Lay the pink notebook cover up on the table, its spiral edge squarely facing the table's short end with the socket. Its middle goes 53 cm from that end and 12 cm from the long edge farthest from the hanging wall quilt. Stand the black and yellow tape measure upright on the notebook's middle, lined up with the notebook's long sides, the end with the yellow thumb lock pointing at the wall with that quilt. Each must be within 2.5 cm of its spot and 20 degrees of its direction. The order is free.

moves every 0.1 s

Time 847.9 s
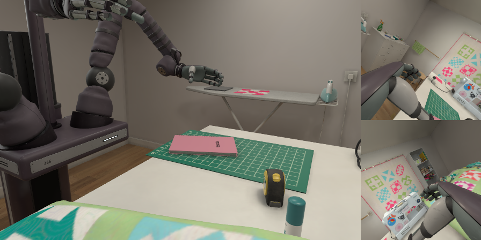C515 R477480380595530493499481402114t515476637i521609641m504609641r487610636l472611618e338449416 L526528516530528409405508471114t515524637i521391641m504391641r487390636l472389618e432446548

R499500500 L499499500
Lm500502500
Li498500500m500520499r500512501l500503502
Li496500500m500553482r501549491l498528508
Li495500500m502566459r502571464l501567494
Li496500500m503550444r504560438l505576460
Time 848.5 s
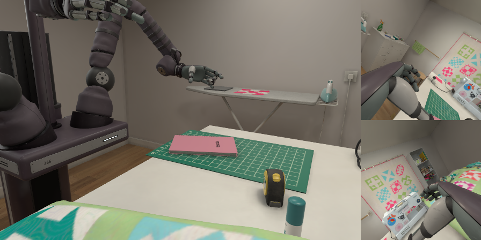C515 R477480380595530493499481402114t515476637i521609641m504609641r487610636l472611618e338449416 L526528516530528409405508471088t515525637i517391641m505453612r489453614l471440622e432446548

Lr503530450l507547439
Lr501506471l504513453
Lm500501494r500500490l502498483
Ll501499495
L500500497500501500500l501499497
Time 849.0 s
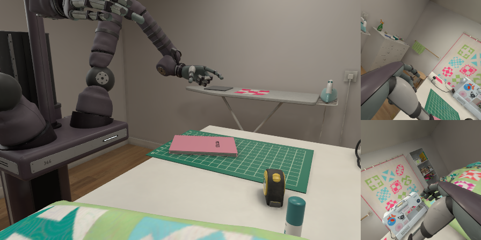C515 R477480380595530493499481402114t515476637i521609641m504609641r487610636l472611618e338449416 L526528516530528409405508471082t515525637i515391641m507465580r491468571l478469565e432446548

L500501494501503501500l500499497
L502504487503507503500
L503506479505512504500
L504509471507516505500
L505512466509518505500
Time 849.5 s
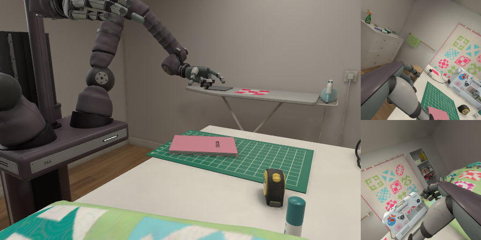C515 R477480380595530493499481402114t515476637i521609641m504609641r487610636l472611618e338449416 L526531508515535407401504485082t515525637i515391641m507465580r491468570l478468563e435447548

L505514463511518505500
L505516462512518503500
L504518461514516502500
R499499500 L503521461516515501500
L502523462519512499500
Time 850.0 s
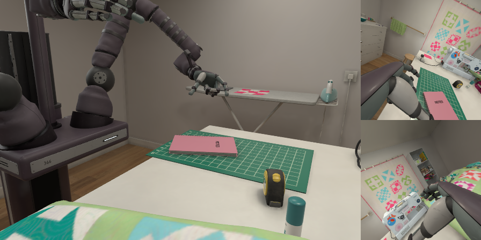C515 R477480380595530493499481402114t515476637i521609641m504609641r487610636l472611618e338449416 L527540492491552415401500510082t515525637i515391641m507465580r491468570l478468563e443449548

L502524464520509498500
L501525467521506497500
L500526469522503496500
L498527473522501496500
L497527476523498496500
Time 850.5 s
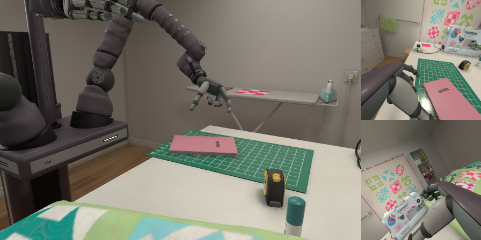C515 R477480380595530493499481402114t515476637i521609641m504609641r487610636l472611618e338449416 L527553480489576436402500518082t515525637i515391641m507465580r491468570l478468563e448450546

L498522482519497496500
L498515488514497497500
L499509494508497498500
L499505496505498498500
L500505496504498498500
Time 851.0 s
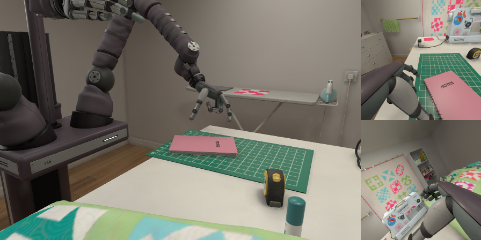C515 R477480380595530493499481402114t515476637i521609641m504609641r487610636l472611618e338449416 L527559476494586449401501514082t515525637i515391641m507465580r491468570l478468563e449450542

L499506496504499499500
L498507496505499500500
L499505497505499499500
L499502498
L499500498503499498500
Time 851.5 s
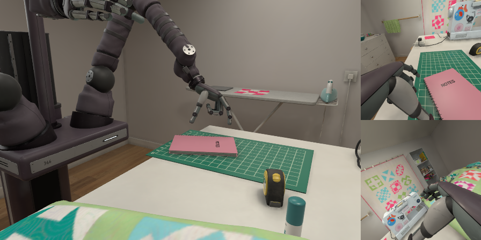C515 R477480380595530493499481402114t515476637i521609641m504609641r487610636l472611618e338449416 L527561475496589454401502513082t515525637i515391641m507465580r491468570l478468563e449448536

L499499500
hold
L500499500500500500500
hold
L499499500
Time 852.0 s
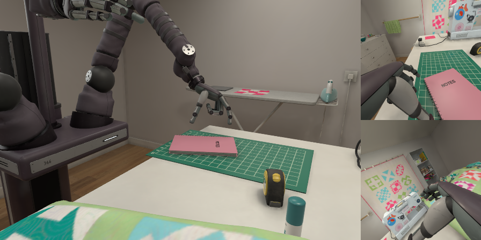C515 R477480380595530493499481402114t515476637i521609641m504609641r487610636l472611618e338449416 L527561475496589455401502512082t515525637i515391641m507465580r491468570l478468563e449448534

hold
hold
L498499501
L498499501
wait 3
L498502501
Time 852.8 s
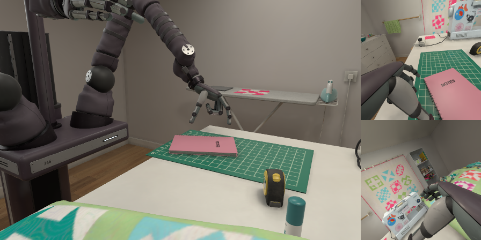C515 R477480380595530493499481402114t515476637i521609641m504609641r487610636l472611618e338449416 L527561475496589455401502512082t515525637i515391641m507465580r491468570l478468563e449448535

L498505501
L498512502500499500500
L498516503
L497520502500499500500
L496521499
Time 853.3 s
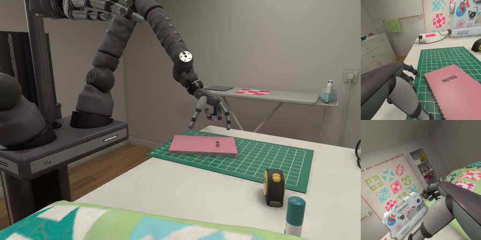C515 R477480380595530493499481402114t515476637i521609641m504609641r487610636l472611618e338449416 L526567476496589455401502511082t515525637i515391641m507465580r491468570l478468563e453450537

L496518493
L497513487500501500500
L498507478500503500500
L499503470500506500500
L499501462499510500500
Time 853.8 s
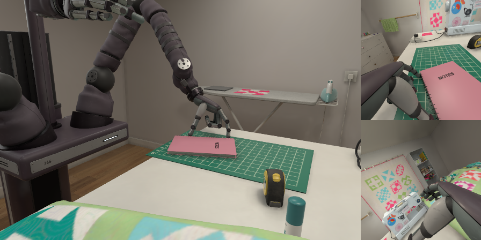C515 R477480380595530493499481402114t515476637i521609641m504609641r487610636l472611618e338449416 L526572468494589455401502515082t515525637i515390640m507465580r491468570l478468563e459453534

L499500456499512500500
L497500453499513500500
L495499451499513500500
L493499451499512500500
L490499452499511500500
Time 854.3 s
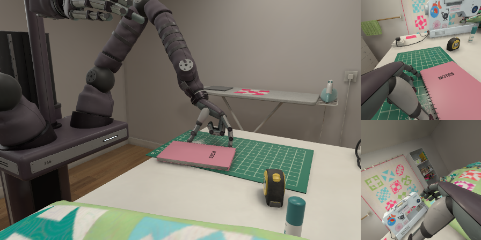C515 R477480380595530493499481402114t515476637i521609641m504609641r487610636l472611618e338449416 L524572449486589456406501533082t514525637i515390640m507465580r491468570l478468563e465456526

L488499453499510499500
L485499453499510500500t502499500
L483499454499509500500
L482498455500508500500i501501500
L480499456500506500500
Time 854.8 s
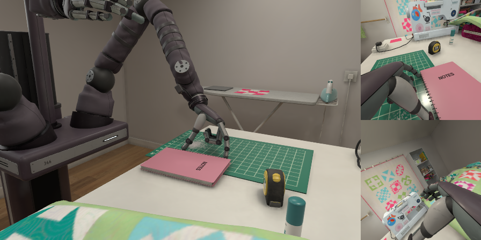C515 R477480380595530493499481402114t515476637i521609641m504609641r487610636l472611618e338449416 L517572429480588457411502546082t515524637i515391640m507465580r491468570l478468563e468457515

L478499457500505500500
L477500458499504500500
L477500460499504500500
L478500463i500500501
L479500467499502500500t501500500
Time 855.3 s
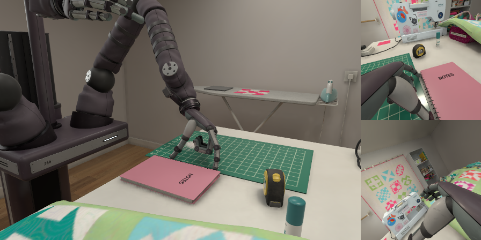C515 R477480380595530493499481402114t515476637i521609641m504609641r487610636l472611618e338449416 L508572412477588458414502551081t515524637i515391641m507465580r491468570l478468563e465458501

L482500473500502500500
L485501479t501501499
L490501486t501502499
Lt501503498i501500499
hold
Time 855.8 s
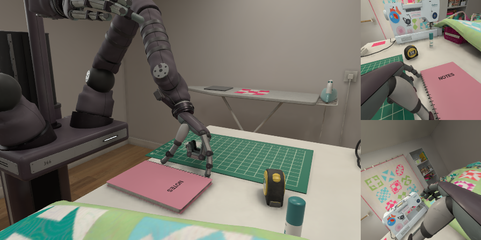C515 R477480380595530493499481402114t515476637i521609641m504609641r487610636l472611618e338449416 L503573405476588459415501552083t515526636i515391641m507465580r491468570l478468563e462458494

Lt500502499
L499499501i500499500
Lt500498502
Lt500497502
hold
L501499501t500498501
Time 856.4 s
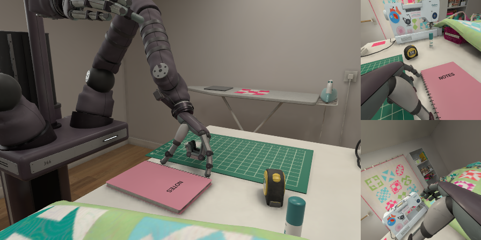C515 R477480380595530493499481402114t515476637i521609641m504609641r487610636l472611618e338449416 L503573405476588459415502552083t515525637i515390640m507465580r491468570l478468563e462458494

hold
hold
hold
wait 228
R503501500499498500500t500506502i500493500m500493500r500493500l501495503 L500495503
R507503500497495501500t500511502i500488500m500488500r500488500l501490502 L502490506
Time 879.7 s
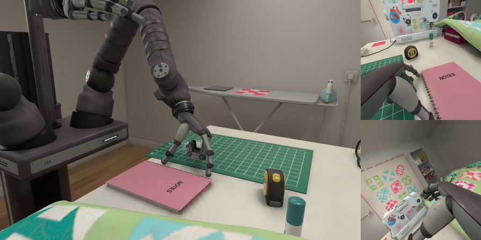C515 R478480379595530494500480402112t515479639i521605641m504606641r487606636l472608620e338449416 L503572405476588459415502552081t515524637i515390640m507465580r491468570l478468563e462458494

R515507499494489502500i500488500m500488500r500488500l500490502 L505482515
R521510498492485503500t500513500i500488500m500488500r500488500l500488500 L510476525
R527514497490482504500t500512500i500488500m500488500r500488500l500489500 L514473539
R529516497488481504500t500512500i500488500m500488500r500488500l500489500 L519473550
R531517498487481505500t500508500i500494500m500493500r500494500l500495500 L522474558
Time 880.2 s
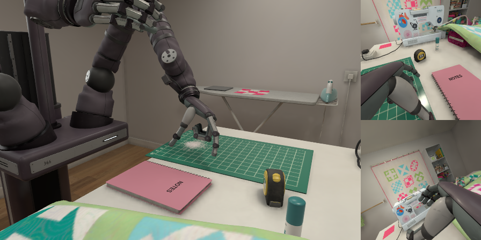C515 R488485379593535511523468408072t515498640i521585641m504586641r488586636l473589621e345447413 L509563418477588459415502552081t515524637i515390640m507465580r491468570l478468563e459453505

R532518499486481505500t500510501i500495500r500494500l500494500 L523474562
R532518499485482505500t500504500i500496500m500496500r500496500 L523474563
R532519499484483505500t500511500i500493499m500496499r500496500l500496500 L523474563
R533520500483484505500t500499499i500498500m500497500 L523474563
R533520500482484505500t500509499i500493499m500497499 L523475563
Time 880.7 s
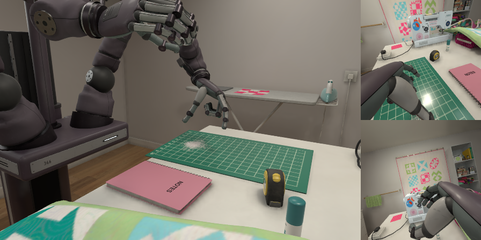C515 R501494378584548525548453426058t515507640i521579640m504581640r488581636l473584621e360446409 L519552444477588459415502552082t515524637i515390640m507465580r491468570l478468563e455450526

R533522500481485505500t500495500i500502501m500499501 L522476560
R533522500481487505500i500502500 L520478554
R532524501480488506500 L513485537
R532523501479490507500i500501500 L506492519
R531525501479492508500
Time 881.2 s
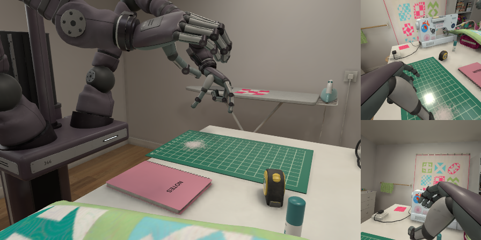C515 R515505378574563524565441453062t515504640i521581640m504580641r488581636l473584621e377448406 L526545461477588458415502552082t515524637i515390640m507465580r491468570l478468563e451449536

R531525501478493508500 L499499501
R530526502478495509500
R529526502478496510500
R527526503479498511500
R526527503479499512500
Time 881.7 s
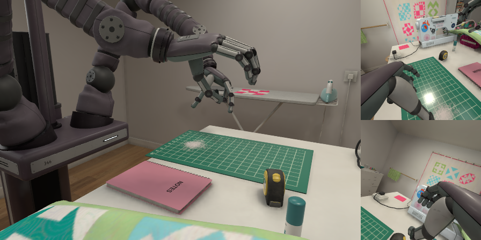C515 R527518378562578507577441476062t515504640i521580641m504580641r488581636l473584621e393451407 L526545462476588459415502552082t515524637i515390640m507465580r491468570l478468563e451449536

R525528503480501513500
R524528503480502514500
R523527503481503515500
R522526504481504515500
R521525504482505516500
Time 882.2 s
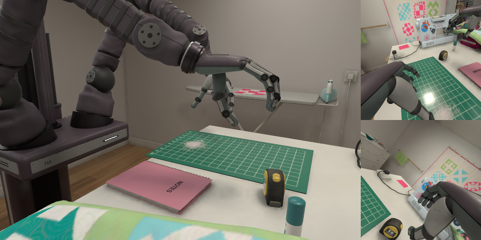C515 R537531377544588482588454488062t515504640i521580641m504580641r488581636l473584621e412455422 L526545462476588459415502552082t515524637i515390640m507465580r491468570l478468563e451449536

R520525504483506517500
R519525503484507518500
R518525503485507518500
R517525502486507518500
R516525502487508519500
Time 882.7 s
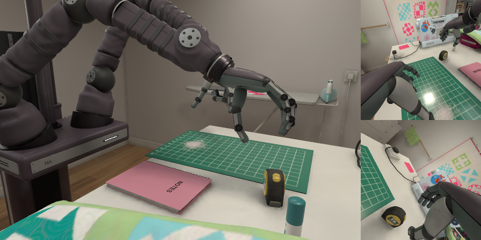C515 R544542377517590460596476487062t515504640i521580641m504580641r488581636l473584621e430469443 L526545462476588459415502552082t515524637i515390640m507465580r491468570l478468563e451449536

R514524501488508518500
R512522501490507517500
R507515500493505511500
hold
hold
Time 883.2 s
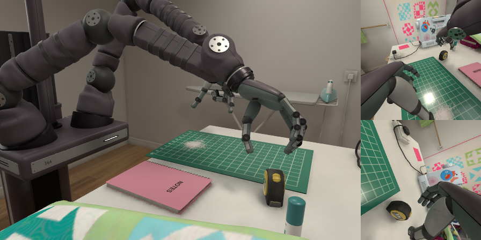C515 R547549377496586449598493481062t515504640i521580641m504580641r488581636l473584621e441483447 L526545462476588459415502552082t515524637i515390640m507465580r491468570l478468563e451449536

hold
hold
R499499500
hold
hold
L498499498
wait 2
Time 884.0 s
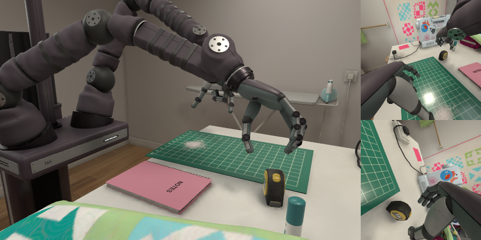C515 R547549377497586449598493481062t515504640i521580641m504580641r488581636l473584621e441483447 L526545461476588459415502552082t515524637i515390640m507465580r491468570l478468563e451449536

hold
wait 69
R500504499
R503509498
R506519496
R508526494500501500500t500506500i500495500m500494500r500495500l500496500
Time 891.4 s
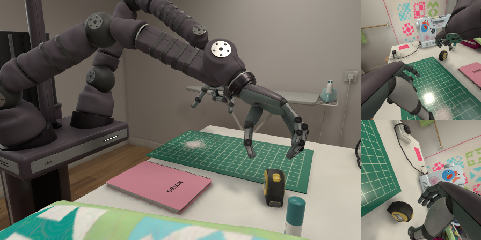C515 R549553377496586449598493481061t515504640i521580641m504580641r488581636l473584621e442485447 L526545461476588459415502552082t515524637i515390640m507465580r491468570l478468563e451449536

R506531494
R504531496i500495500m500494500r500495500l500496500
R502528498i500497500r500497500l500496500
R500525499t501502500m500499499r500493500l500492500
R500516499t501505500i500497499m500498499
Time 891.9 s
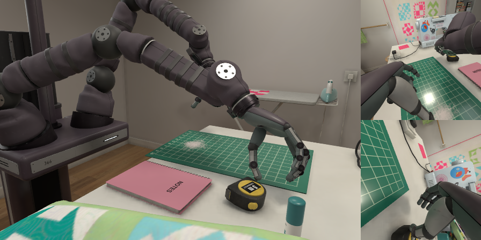C515 R551565375496586449598493480049t514510640i521574641m504573640r488572636l473575621e447494446 L526545461476588459415502552082t515524637i515390640m507465580r491468570l478468563e451449536

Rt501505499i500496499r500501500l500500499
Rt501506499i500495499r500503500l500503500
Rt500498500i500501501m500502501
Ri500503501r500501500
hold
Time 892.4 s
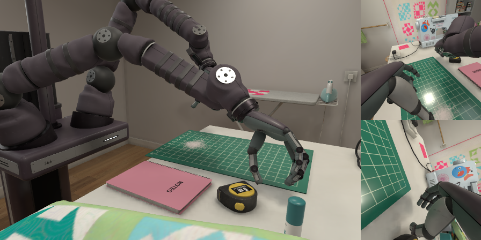C515 R551566375496586449598493480047t515511640i521573641m504574641r488574636l473576621e447495447 L526545461476588459415502552082t515524637i515390640m507465580r491468570l478468563e451449536

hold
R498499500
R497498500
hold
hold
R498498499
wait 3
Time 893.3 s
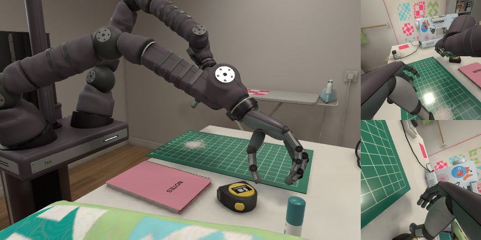C515 R550566375496586449598493480048t515511640i521573641m504574641r488574636l473576621e447494447 L526545461476588459415502552082t515524637i515390640m507465580r491468570l478468563e451449536

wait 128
Rt500499500i500501500l500501500
R499494500t500487500i500513500m500512500r500513500l500513500
R498489500t500477500i500524500m500524499r500522500l500525500
R497481499500502500500t500476500i500524500m500524500r500520501l500524500
R495477499501505500500r500515499
R491479497502511499500m500506500
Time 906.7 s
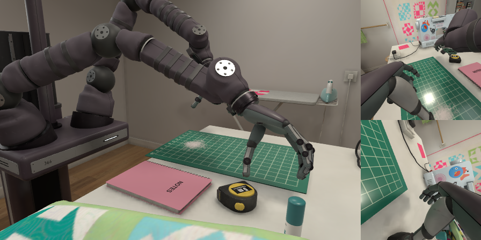C515 R550562375495586449598493479096t515487640i521598641m504598641r487595637l473602621e446492446 L526545461476588459415502552082t515524637i515390640m507465580r491468570l478468563e451449536

R488483496502516498500r500504499
R485489494503520497500
R483493494503522497500
R482494493503524497500
R482495494503524497500
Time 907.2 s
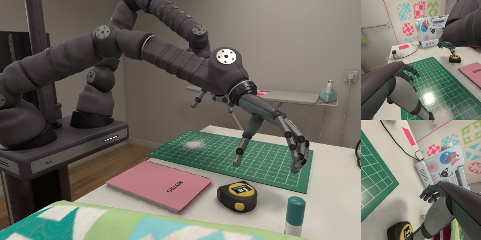C515 R544557373485589456587491452102t515484640i521600641m504601641r487601636l473604621e446493449 L526545461476588459415502552082t515524637i515390640m507465580r491468570l478468563e451449536

R482495493504524497500
R482495493504524497500
R481495492504524498500
R481494493503524498500
R481495493503524498500
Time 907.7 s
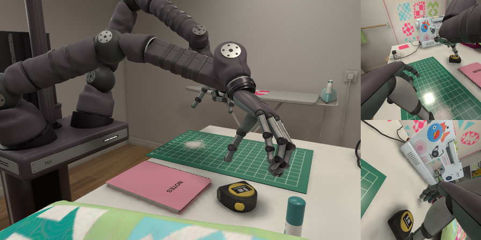C515 R536555371475592468565491424102t515484640i521600641m504601641r487601636l473604621e448497448 L526545461476588459415502552082t515524637i515390640m507465580r491468570l478468563e451449536

R481496493503524498500
R482496493504523498500
R483495494503520498500
R487496495502514498500
hold
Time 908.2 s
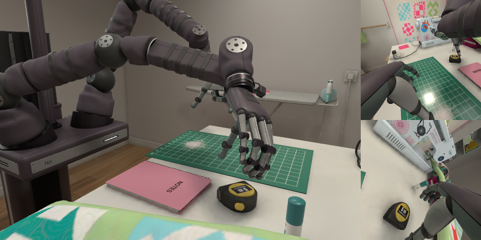C515 R529554369470594481538493408102t515484640i521600641m504601641r487601636l473604621e449500443 L526545461476588459415502552082t515524637i515390640m507465580r491468570l478468563e451449536

hold
hold
hold
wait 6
Rt500498500i501502500r500496500
Rt500496499i501505500m501503500r500477496l499486503
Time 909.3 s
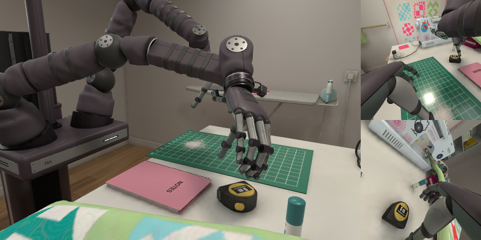C515 R529553369470594482536493407104t515482640i521601641m504601641r487598636l473603621e449500443 L526545461476588459415502552082t515524637i515390640m507465580r491468570l478468563e451449536

Rt500494498i502508500m502506500r502441472l500448495
Rt500494498i502507500m502508500r503438446l503429466
Rr504460442l506447441
Rl504479451
Rl502501477
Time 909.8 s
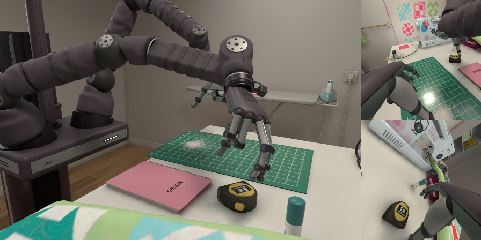C515 R529553369470594482536493407114t515476637i524609641m506609641r491532573l477530568e449500443 L526545461476588459415502552082t515524637i515390640m507465580r491468570l478468563e451449536

Rr500500496l501501494
Rl501501496
hold
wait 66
R500504499500499500500t500504502i500495500m500495500
R502509499
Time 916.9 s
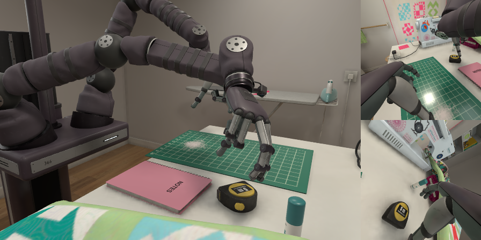C515 R529554369470594481536493407114t515476638i524608641m506608641r491532570l478531563e449500443 L526545461476588459415502552082t515524637i515390640m507465580r491468570l478468563e451449536

R505519498500497500500
R507526497500497500500t500507501i500491500m500491500
R506531497500497500500i500489500m500489500
R504532498t500506501m500495500
R501529498t500505500m500496500
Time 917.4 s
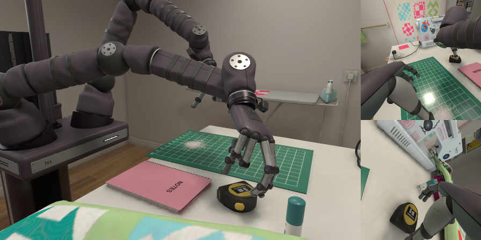C515 R532564368471594480540493408094t515486640i524594641m506595641r491532570l478531563e451506442 L526545461476588459415502552082t515524637i515390640m507465580r491468570l478468563e451449536

R499524499t500502500i500501500m500499500
R499515499t500509502i500496500m500494500r500500498l500501499
Rt500502500i500499500m500499500r500500499l500501500
Rt500512501i500494500m500494499r500500498l500500499
Rt500498499i500502500m500502500r500500501l500500501
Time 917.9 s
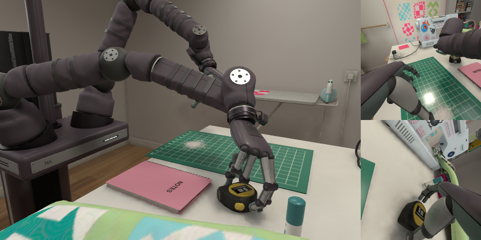C515 R532571368471594480540493409079t515496641i524590641m506590640r491532569l478532562e452509442 L526545461476588459415502552082t515524637i515390640m507465580r491468570l478468563e451449536

hold
R498499500l500500501
Rm500501500
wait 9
Rt500502500i500497500m500497500
Rt500503500i500496500m500495500
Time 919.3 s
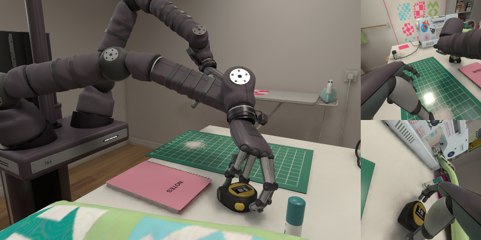C515 R532571368471594480540493409085t515492640i524592641m506592641r491532570l478532563e452509442 L526545461476588459415502552082t515524637i515390640m507465580r491468570l478468563e451449536

Ri500496500m500495500
Rt500503500i500496500m500495500
Ri500496500m500495500
Rt500503500i500495500m500495500
Rt500503500i500495500m500495500
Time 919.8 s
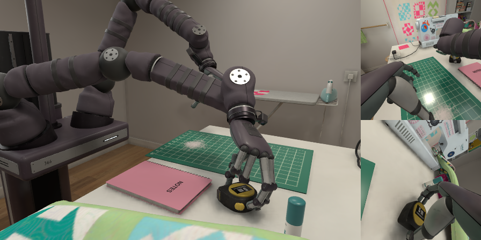C515 R532571368471594480540493409074t515496640i523585641m506584641r491532570l478532563e452509442 L526545461476588459415502552082t515524637i515390640m507465580r491468570l478468563e451449536

Ri500495500m500495500
Rt500503500i500495500m500495500
Rt500503500i500495500m500495500
Rt500503500i500495500m500495500
Rt500499500i500495500m500499500
Ri500499500
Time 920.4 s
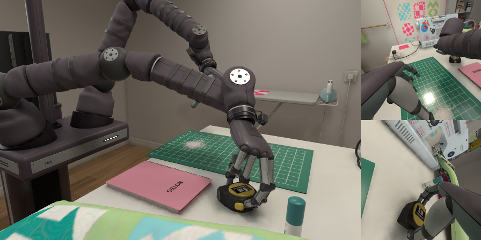C515 R532571368471594480540493409065t515498640i524577641m506578641r491532570l478532563e452509442 L526545461476588459415502552082t515524637i515390640m507465580r491468570l478468563e451449536

Rt500513500i500495499m500494498r500500499l500500499
Rt501530498i499488497m500486496r500500496l500500497
Rt503543493i498481495m500480493
Ri498481495r500500496l500500497
R499496500t503542493i498478495m500477493r500501496l500501497
R499492500i498477494l500501497
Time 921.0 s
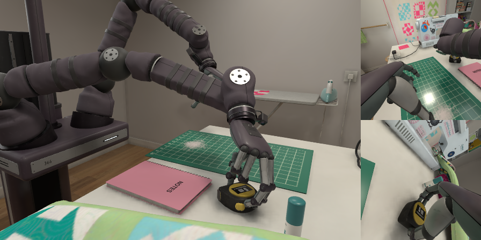C515 R532571368471594481540493408060t515502640i524577641m506577640r491532565l478532559e452509442 L526545461476588459415502552082t515524637i515390640m507465580r491468570l478468563e451449536

R499485500r500501497l500501497
R498479500t502542492r500501497l500501497
R498481500
R498488500r500501497l500501497
hold
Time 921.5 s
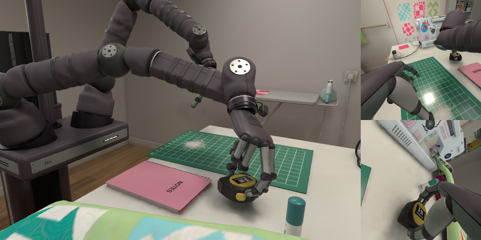C515 R532565368471594480540493409060t515502640i525576641m507577641r491534560l478534554e451506442 L526545461476588459415502552082t515524637i515390640m507465580r491468570l478468563e451449536

Rr500501498l499501498
hold
Rt503542492r500502499l499501499
hold
R499498500
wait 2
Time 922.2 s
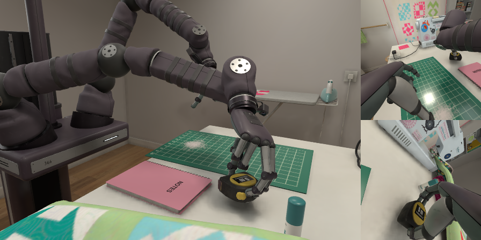C515 R532565368471594480540493409060t516502640i525576641m507577641r491536558l477535552e451506442 L526545461476588459415502552082t515524637i515390640m507465580r491468570l478468563e451449536

hold
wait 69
R498498500500497500500
R497498500500494500500
R497498500500489500500
R496498500500484500500
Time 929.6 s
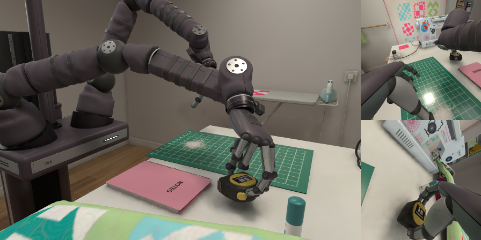C515 R532565368472594479545493411060t516502640i525576641m507577641r491536558l477535552e451504444 L526545461476588459415502552082t515524637i515390640m507465580r491468570l478468563e451449536

R496498501500480499500t501541492i496478495m499478493
R495498501500477499500
R495499501500476500500
R495499500500475500500
R495499500500475500500
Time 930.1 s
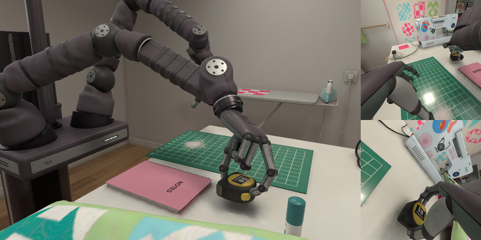C515 R531565368481594470574493433060t516503640i523577641m506577641r491536558l477535552e446492449 L526545461476588459415501552082t515524637i515390640m507465580r491468570l478468563e451449536

R495498500501475500500
R495498501501475500500
R495498500501475499500
R495498500500475499500
R494499499500475499500
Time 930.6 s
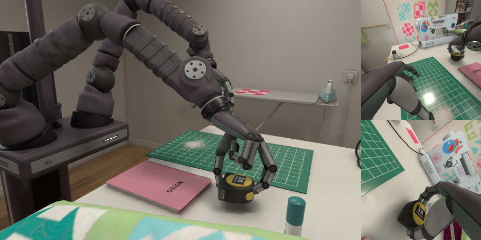C515 R530565368493594466593493464060t516503640i523577641m506577641r491536558l477535552e439480444 L526545461476588459415502552082t515524637i515390640m507465580r491468570l478468563e451449536

R494499499500476500500
R494499499501476500500
R495498499501475500500
R495498499501475500500t500540492i498477494
R495498499501475500500
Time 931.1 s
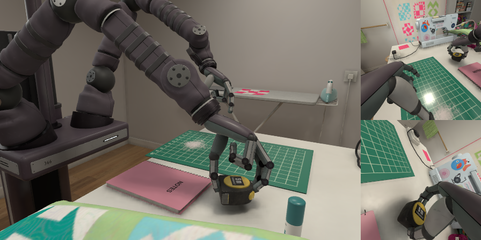C515 R529566367505594466600494499060t516503640i523577641m506577641r491536558l477535552e430470426 L526545461476588459415502552082t515524637i515390640m507465580r491468570l478468563e451449536

R495498500501475500500
R496497499501475499500
R496497499500475499500
R495497498500475499500
R495497498501475500500
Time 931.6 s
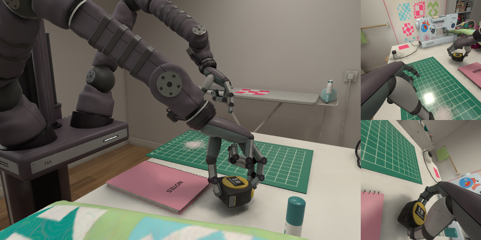C515 R528566368517594469594494535060t515503640i524577641m506577641r491536558l477535552e418470398 L526545461476588459415502552082t515524637i515390640m507465580r491468570l478468563e451449536

R495496498501475500500
R495497497501475500500
R496498497501475500500
R496499497501475500500
R496500498502477500500
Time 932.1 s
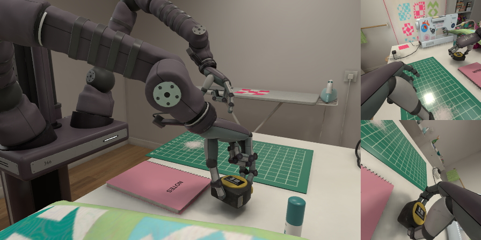C515 R528565367527594477575494566060t515503640i524577641m506577641r491536558l477535552e409483376 L526545461476588459415502552082t515524637i515390640m507465580r491468570l478468563e451449536

R496502498501480500500
R496506499501485500500
R497509500501489500500
R498512501
R499512501
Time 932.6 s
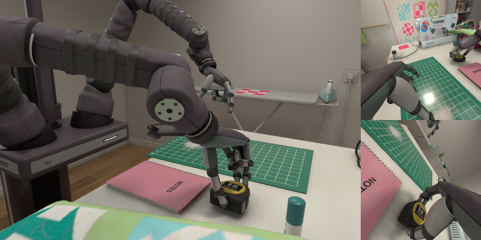C515 R527569366531594484562493579060t515503640i524577641m506577641r491536558l477535552e408494369 L526545461476588459415502552082t515524637i515390640m507465580r491468570l478468563e451449536

R499508501
hold
Rt499540492
hold
R499499500
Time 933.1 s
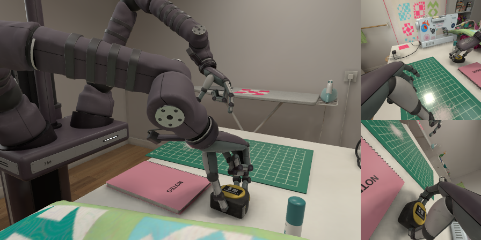C515 R527571367531594484561493579060t514503640i524577641m506578641r491536558l477535552e408495368 L526545461476588459415502552082t515524637i515390640m507465580r491468570l478468563e451449536

hold
hold
hold
R499499501
Rt502540492
hold
hold
hold
hold
hold
hold
hold
Rt503540492
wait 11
Rt504540492
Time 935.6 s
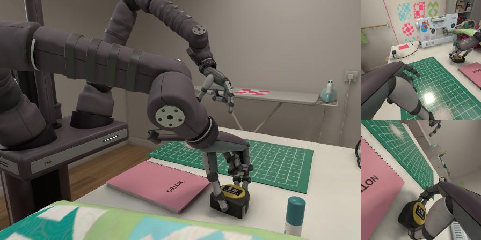C515 R527571367531594484561493579060t514503640i524577641m506578641r491536558l477535552e408495368 L526545461476588459415502552082t515524637i515390640m507465580r491468570l478468563e451449536

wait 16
Rt501540492
hold
hold
hold
hold
hold
hold
hold
hold
R499500500t501527497i498485497m500485496
Rt500506500i500496500m500496500
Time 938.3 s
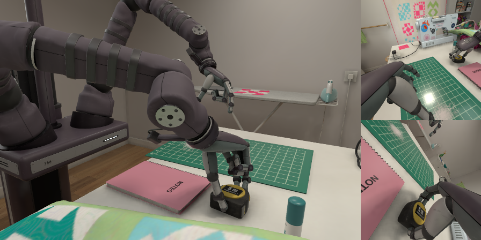C515 R527571367531594484561493579060t515503640i524577641m506578641r491536558l477535552e409495368 L526545461476588459415502552082t515524637i515390640m507465580r491468570l478468563e451449536

Rt500498500i500501500m500501500
Rt500497500i500504500m500503500
Rt500495500i500507500m500507500r500499501l500499501
Rt500486499i500517499m500517499r500498506l501498505
Rt500489499i500513499m500513499r500498506
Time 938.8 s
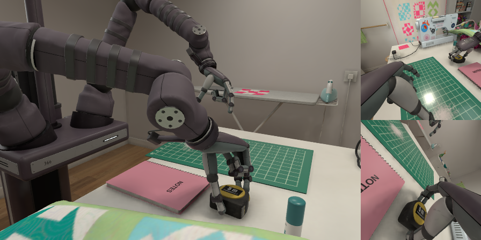C515 R527571367531594484562493579084t515491640i524590641m506590641r491535561l477534555e409496368 L526545461476588459415502552082t515524637i515390640m507465580r491468570l478468563e451449536

Rt500495499i500508499r500498507l501499506
R499497501t500494500i500508500m500508500r500498506l500499505
R499492501t500495500r500498506l500498505
R499485501i500505500m500505500
R499476501499501500500
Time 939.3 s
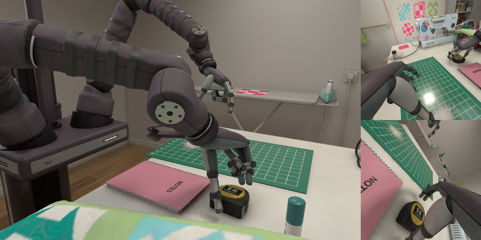C515 R527568367531594484562493579102t515483640i524600641m506601641r491532570l478531562e408495368 L526545461476588459415502552082t515524637i515390640m507465580r491468570l478468563e451449536

R499472501498504500500
R499474502497509500500
R499481503495514500500
R500488504494519500500
R499493505493522500500
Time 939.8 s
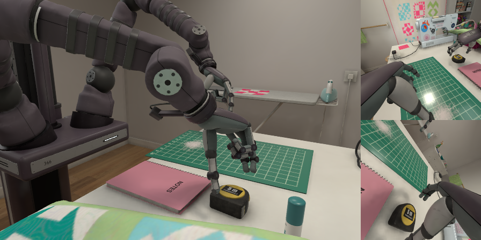C515 R527560367526593474574498567102t515483639i524600640m506600641r491532570l478531562e407483375 L526545461476588459415502552082t515524637i515390640m507465580r491468570l478468563e451449536

R499495505492523499500
R499495504492523499500
R499495503492523499500e519464560
R499495502492522499500e522471565
R499496503493522500500e525478570
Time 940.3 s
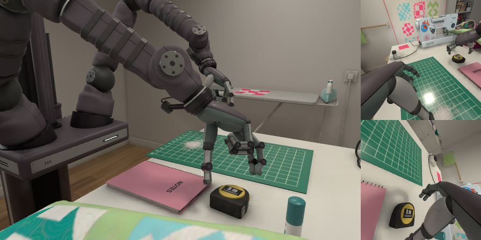C515 R526559368515589457592503539102t515483639i524600640m506600641r491532570l478531562e413467397 L526545461476588459415502552082t515524637i515390640m507465580r491468570l478468563e451449536

R500496503493521500500e529486578
R500495503492522500500e532495584
R501494503491523499500e532504584
R501493503491524499500e530512578
R501494502491524499500
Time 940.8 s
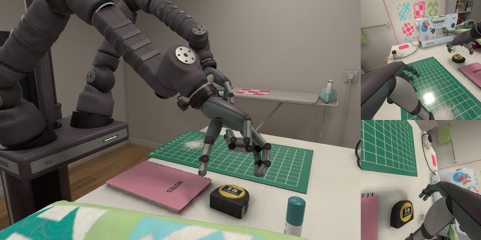C515 R526557368499584446600506507102t515483639i524600640m506600641r491532570l478531562e425464428 L526545461476588459415502552082t515524637i515390640m507465580r491468570l478468563e451449536

R501495502491524500500
R501496502491523500500
R501497503491523500500
R500497502491524500500
R500497502491524500500
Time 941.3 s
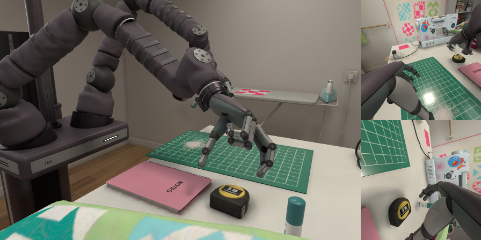C515 R526555369482578440597504476102t515483639i524600640m506600641r491532570l478531562e434473447 L526545461476588459415502552082t515524637i515390640m507465580r491468570l478468563e451449536

R500497501492524500500
R501498501492522500500
R500498501493521500500
R499498500495515500500
hold
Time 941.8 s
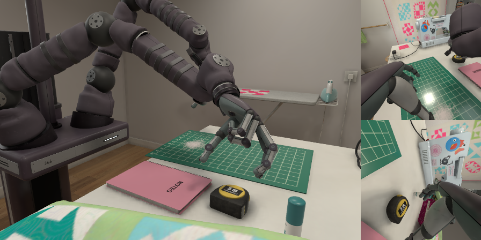C515 R525554369462571441584500445102t515483639i524600640m506600641r491532570l478531562e441484450 L526545461476588459415502552082t515524637i515390640m507465580r491468570l478468563e451449536

hold
hold
hold
hold
hold
hold
R499499500
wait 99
R500504498500501500500
R501509497500502500500
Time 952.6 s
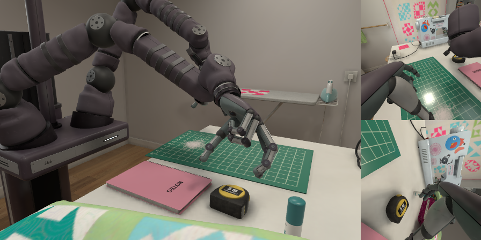C515 R525554369461571441583500445102t515483639i524600640m506600641r491532570l478531562e442485450 L526545461476588459415502552082t515524637i515390640m507465580r491468570l478468563e451449536

R503518495500503500500
R504524495500504500500t500506500i500495500m500495500
R504529496
R502530496500503500500t500505500i500495500m500495500
R500527498t500504501
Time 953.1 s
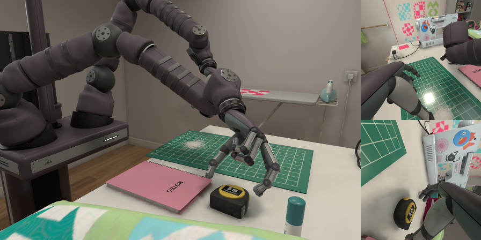C515 R527564368458571443581500441092t515489640i524596640m506596641r491532570l478531562e446494448 L526545461476588459415502552082t515524637i515390640m507465580r491468570l478468563e451449536

R499523499t500514502i499492500m500493499r500501498l500501498
R499514500t500505501i500497501m500498500r500500499l500501500
Rt500512500i499494500m500494499r500501497l500501498
R499501499t500492498i500503500m500502500r500499502l500500502
Rm500502500
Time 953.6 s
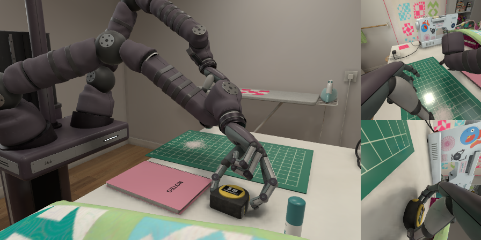C515 R527571367457571443580500440075t515500641i523589641m506590640r491533568l478532561e448497448 L526545461476588459415502552082t515524637i515390640m507465580r491468570l478468563e451449536

Rt500490499l500499502
hold
R498499500t500499500
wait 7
Rt500503500i500498500m500498500
Rt500505500i500495500m500495500
Rt500505500
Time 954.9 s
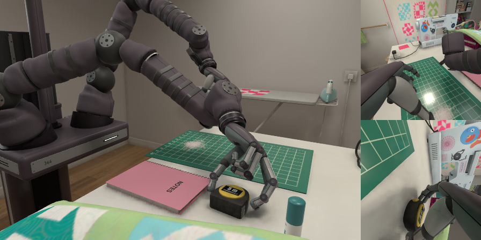C515 R527571367458571443580500440081t515494640i523590641m506590640r491532571l478531563e448497448 L526545461476588459415502552082t515524637i515390640m507465580r491468570l478468563e451449536

Rt500505500i500495500m500495500
Rt500505500i500495500m500495500
Rt500505500i500495500m500495500
Rt500505500i500495500m500495500
Rt500504500i500495500m501500500
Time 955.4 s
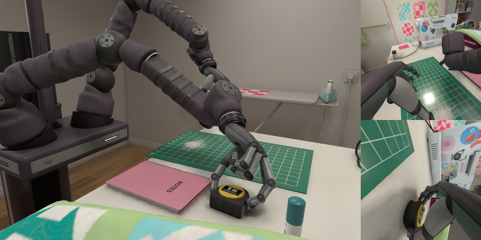C515 R527571367458571443580500440069t515500640i523583641m506584640r491532571l478531563e448497448 L526545461476588459415502552082t515524637i515390640m507465580r491468570l478468563e451449536

Rt500499500i500495500m500501500
Rt500501500i500499500m500499500
Rt500517500i500492499m500491499r500501498l500501498
Rt501533497i499486497m500484496r500500496l500500497
Rt502541494i498480496m500480495r500500496
R499497500r500500496l500501497
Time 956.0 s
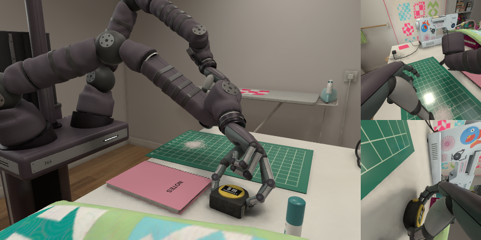C515 R527571367458571443580500440064t515503640i524580640m507583640r491532568l478532561e448497448 L526545461476588459415502552082t515524637i515390640m507465580r491468570l478468563e451449536

R499495500t503541493i498479495m499479494r500501496l500501497
R499490500l500501497
R499484500t502540493r500501497l500501497
R499479500r500501497l500501497
R499476500
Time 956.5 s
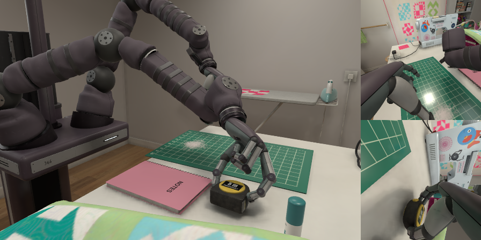C515 R527567367458571443580500440063t516503640i524580640m506583640r491533562l478534556e447495448 L526545461476588459415502552082t515524637i515390640m507465580r491468570l478468563e451449536

R498475500r500501497l500501497
R498475500
R498481500
Rr500502498l499501499
hold
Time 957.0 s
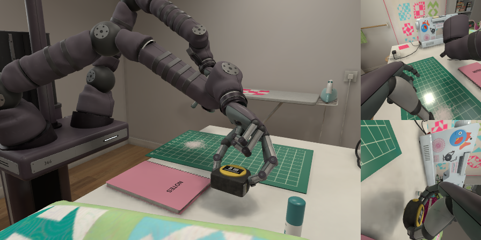C515 R527559368458571443580500440063t516503640i524580640m506583640r491534559l478535553e445491447 L526545461476588459415502552082t515524637i515390640m507465580r491468570l478468563e451449536

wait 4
R498499499
hold
hold
hold
Rt500540493i498479496
hold
hold
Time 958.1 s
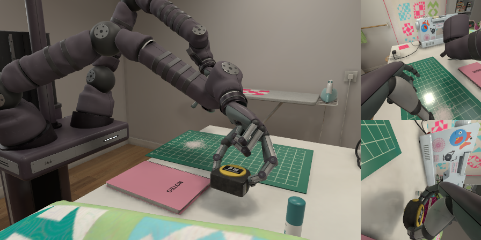C515 R527559367458571443580500440063t516503640i524580641m506583640r491536557l477535552e445491447 L526545461476588459415502552082t515524637i515390640m507465580r491468570l478468563e451449536

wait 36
Rt500540492m500479495
hold
hold
hold
hold
hold
hold
Rt502539492
hold
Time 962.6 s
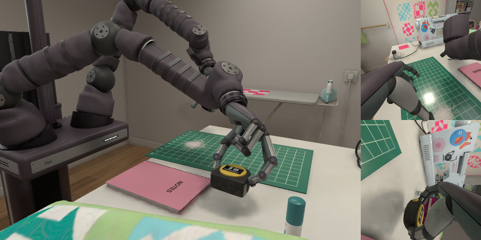C515 R527559367458571443580500440063t515504640i524580641m507583641r491536557l477535552e445491447 L526545461476588459415502552082t515524637i515390640m507465580r491468570l478468563e451449536

hold
hold
hold
hold
hold
hold
hold
hold
Rt503538492
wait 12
Rt500538492
hold
hold
hold
hold
hold
hold
hold
hold
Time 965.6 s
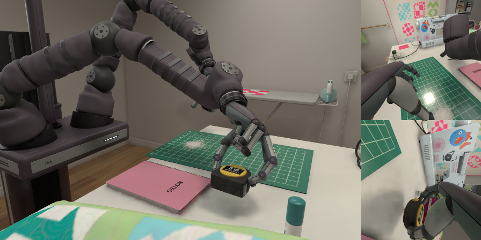C515 R527559367458571443580500440063t516504640i524581641m507583641r491536557l477535552e445491447 L526545461476588459415502552082t515524637i515390640m507465580r491468570l478468563e451449536

R496498501502500499500
R493497502504499497500
R488496503508499494500
R484496505512499491500
R479495506516499489500
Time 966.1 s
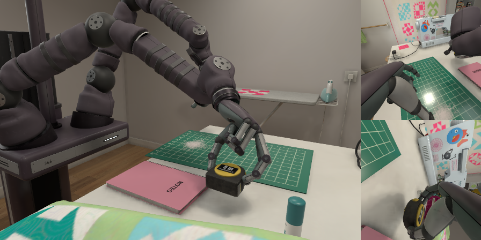C515 R524559369463579450581500441063t516504640i524581641m507583641r491536557l477535552e442485448 L526545461476588459415502552082t515524637i515390640m507465580r491468570l478468563e451449536

R476496507519499488500
R475495508520499487500
R475496508521499486500
R475496507521499486500
R474497507521499487500
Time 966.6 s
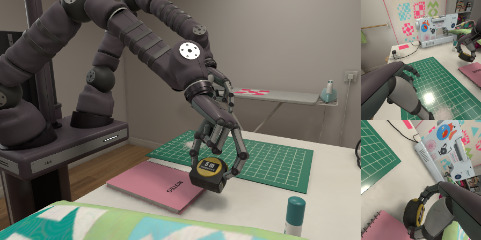C515 R515558373481595475582501443063t516504640i524581641m507583641r491536557l477535552e430468443 L526545461476588459415501552082t515524637i515390640m507465580r491468570l478468563e451449536

R474497507521499487500
R474497507520499487500
R474497507521499487500
R474498507521499487500
R474499507521499487500
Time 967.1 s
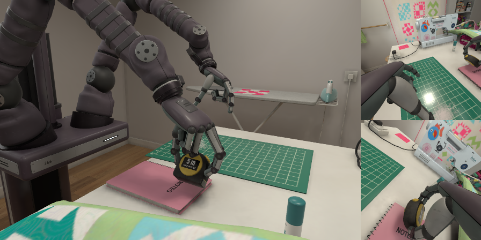C515 R506559378500600504583502445063t515504640i524581641m507583641r491536557l477535552e414456428 L526545461476588459415502552082t515524637i515390640m507465580r491468570l478468563e451449536

R474499507520499486500
R474499507520499487500
R475499507520499487500
R478498506518499488500
R481498505516499490500
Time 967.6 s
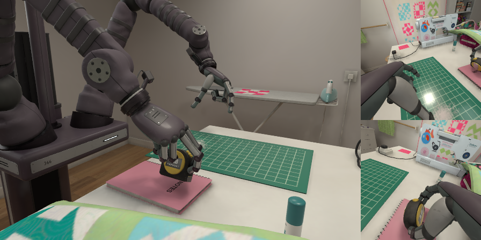C515 R497559383519593532584501446063t515504640i524581641m506584641r491536557l477535552e396452406 L526545461476588459415502552082t515524637i515390640m507465580r491468570l478468563e451449536

R483498505514499491500
R484499504513500492500
R485500504512500492500e472515462
R485500504512499492500e473517463
R485501506513499492500
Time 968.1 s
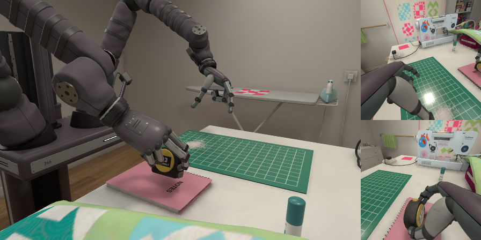C515 R492559385528584546585501447063t515504640i524581641m506584641r491536557l477535552e383457390 L526545461476588459415502552082t515524637i515390640m507465580r491468570l478468563e451449536

R485502506513499492500
R485503506513499492500
R487507504511499493500
R491509503508499494500
R495511502
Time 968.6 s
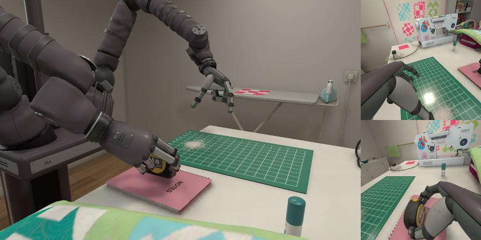C515 R486561388536572559585500448063t514504640i524581641m506584641r491536557l477535552e371467375 L526545461476588459415502552082t515524637i515390640m507465580r491468570l478468563e451449536

R498511501
R499507501501500500500
R499503500501500500500
hold
Rt504538492m500477494
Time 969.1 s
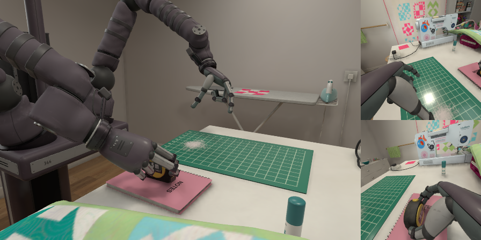C515 R486564388537571561586500448063t514504640i524581641m506584641r491536557l477535552e370471371 L526545461476588459415502552082t515524637i515390640m507465580r491468570l478468563e451449536

hold
hold
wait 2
R500499502
hold
hold
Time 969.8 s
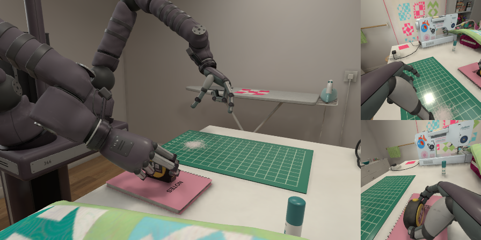C515 R486564388537571561586500448063t515504640i524581641m507583641r491536557l477535552e370471371 L526545461476588459415502552082t515524637i515390640m507465580r491468570l478468563e451449536

hold
R499498500
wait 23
Rt504538492m499478494
hold
hold
hold
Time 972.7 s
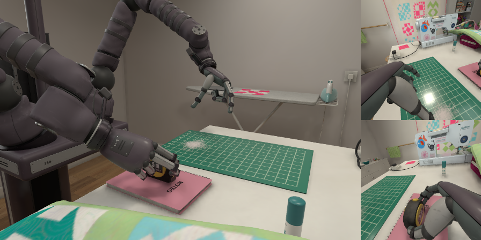C515 R486564388537571561586500448063t517504640i524581641m506583641r491536557l477535552e370471371 L526545461476588459415502552082t515524637i515390640m507465580r491468570l478468563e451449536

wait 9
Rt501538492
hold
R499500501
hold
R499501501
R499501500
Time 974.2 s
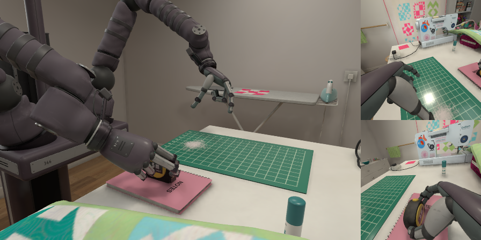C515 R486564388537571561586500448063t516504640i524581641m506583641r491536557l477535552e371471371 L526545461476588459415502552082t515524637i515390640m507465580r491468570l478468563e451449536

R499501500
R499501500
R499498501
R499498501
hold
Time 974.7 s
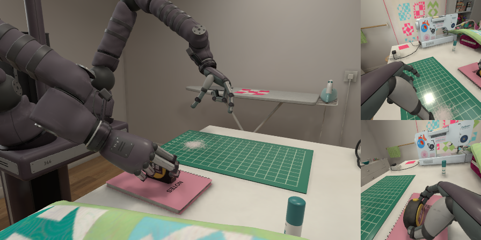C515 R486565388537571561586500448063t516504640i524581641m506583641r491536557l477535552e371472371 L526545461476588459415502552082t515524637i515390640m507465580r491468570l478468563e451449536

hold
hold
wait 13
Rt500538492
hold
hold
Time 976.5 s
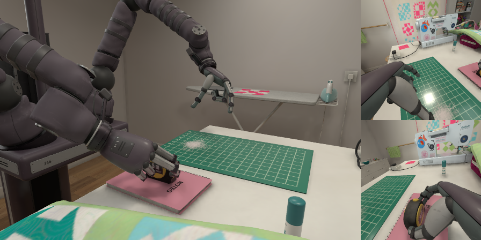C515 R487564388537571561586500448063t515505640i524581641m506584641r491536557l477535552e371472371 L526545461476588459415502552082t515524637i515390640m507465580r491468570l478468563e451449536

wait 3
R499500501t501520498i499489499m500488498
Rt500499500i500500501m500499500
Rt500498500i500502500m500502500
Rt500496500i500504500m500504500
Rt500489499i500510499m500510499r500499503l500499502
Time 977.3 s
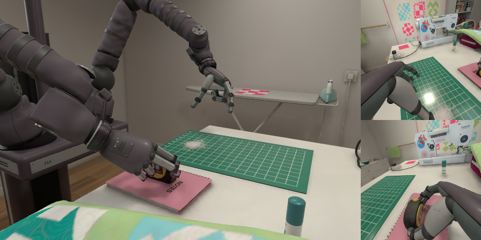C515 R487565388537571561586500448069t515501640i524584641m506586641r491536557l477535552e371472371 L526545461476588459415502552082t515524637i515390640m507465580r491468570l478468563e451449536

Rt500486499i500513499m500513499r500497507l501497506
Rt500491499i500508499m500506499r500496508l501497507
Rt500497500i500502500m500499500r500497508l501498507
R499497500t500495500i500506500m500504500r500499506
R500493500m500505500l500500503
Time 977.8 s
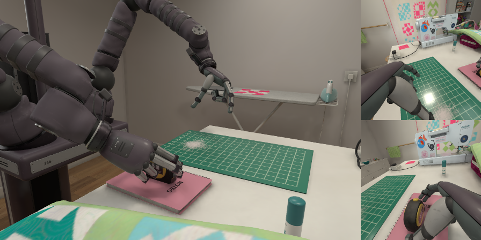C515 R486565388537571561586500448092t515489639i524595641m506595640r491532568l478532561e371472371 L526545461476588459415502552082t515524637i515390640m507465580r491468570l478468563e451449536

R500486500t500495500i500505500
R499477501r500500501
R496469502
R492463503
R485460506
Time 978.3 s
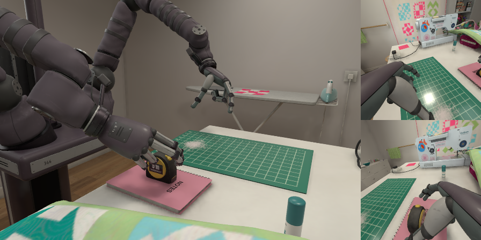C515 R486555388537571560585500448102t515484639i524600641m506600640r491532570l478532562e368466376 L526545461476588459415502552082t515524637i515390640m507465580r491468570l478468563e451449536

R476458509
R469458512
R466460514500500500500
R472469512
R482482509
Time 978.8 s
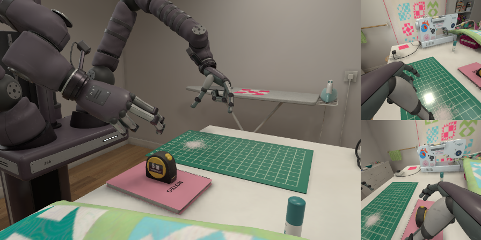C515 R476540392537571560585499447102t515484639i524600641m506600640r491532570l478532562e356454392 L526545461476588459415501552082t515524637i515390640m507465580r491468570l478468563e451449536

R492493504
hold
hold
hold
hold
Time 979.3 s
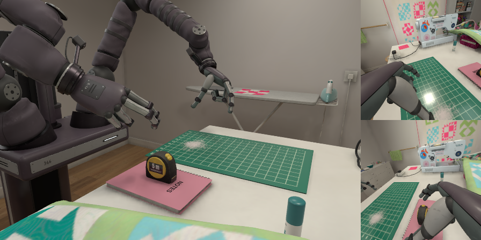C515 R473537393537571560585500448102t515484639i524600641m506600640r491532570l478532562e354453394 L526545461476588459415502552082t515524637i515390640m507465580r491468570l478468563e451449536

hold
hold
hold
hold
hold
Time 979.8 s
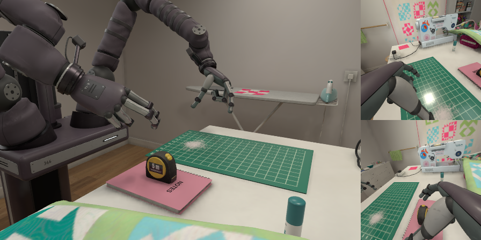C515 R473537393537571560585500448102t515484639i524600641m506600640r491532570l478532562e354453394 L526545461476588459415502552082t515524637i515390640m507465580r491468570l478468563e451449536

hold
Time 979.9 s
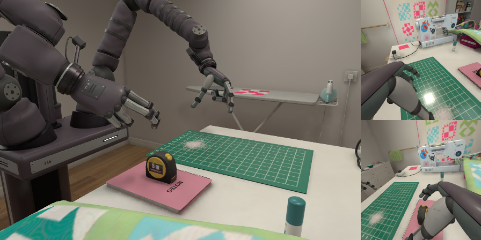C515 R473537393537571560585500448102t515484639i524600641m506600640r491532570l478532562e354453394 L526545461476588459415502552082t515524637i515390640m507465580r491468570l478468563e451449536

hold
hold
hold
hold
hold
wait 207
done
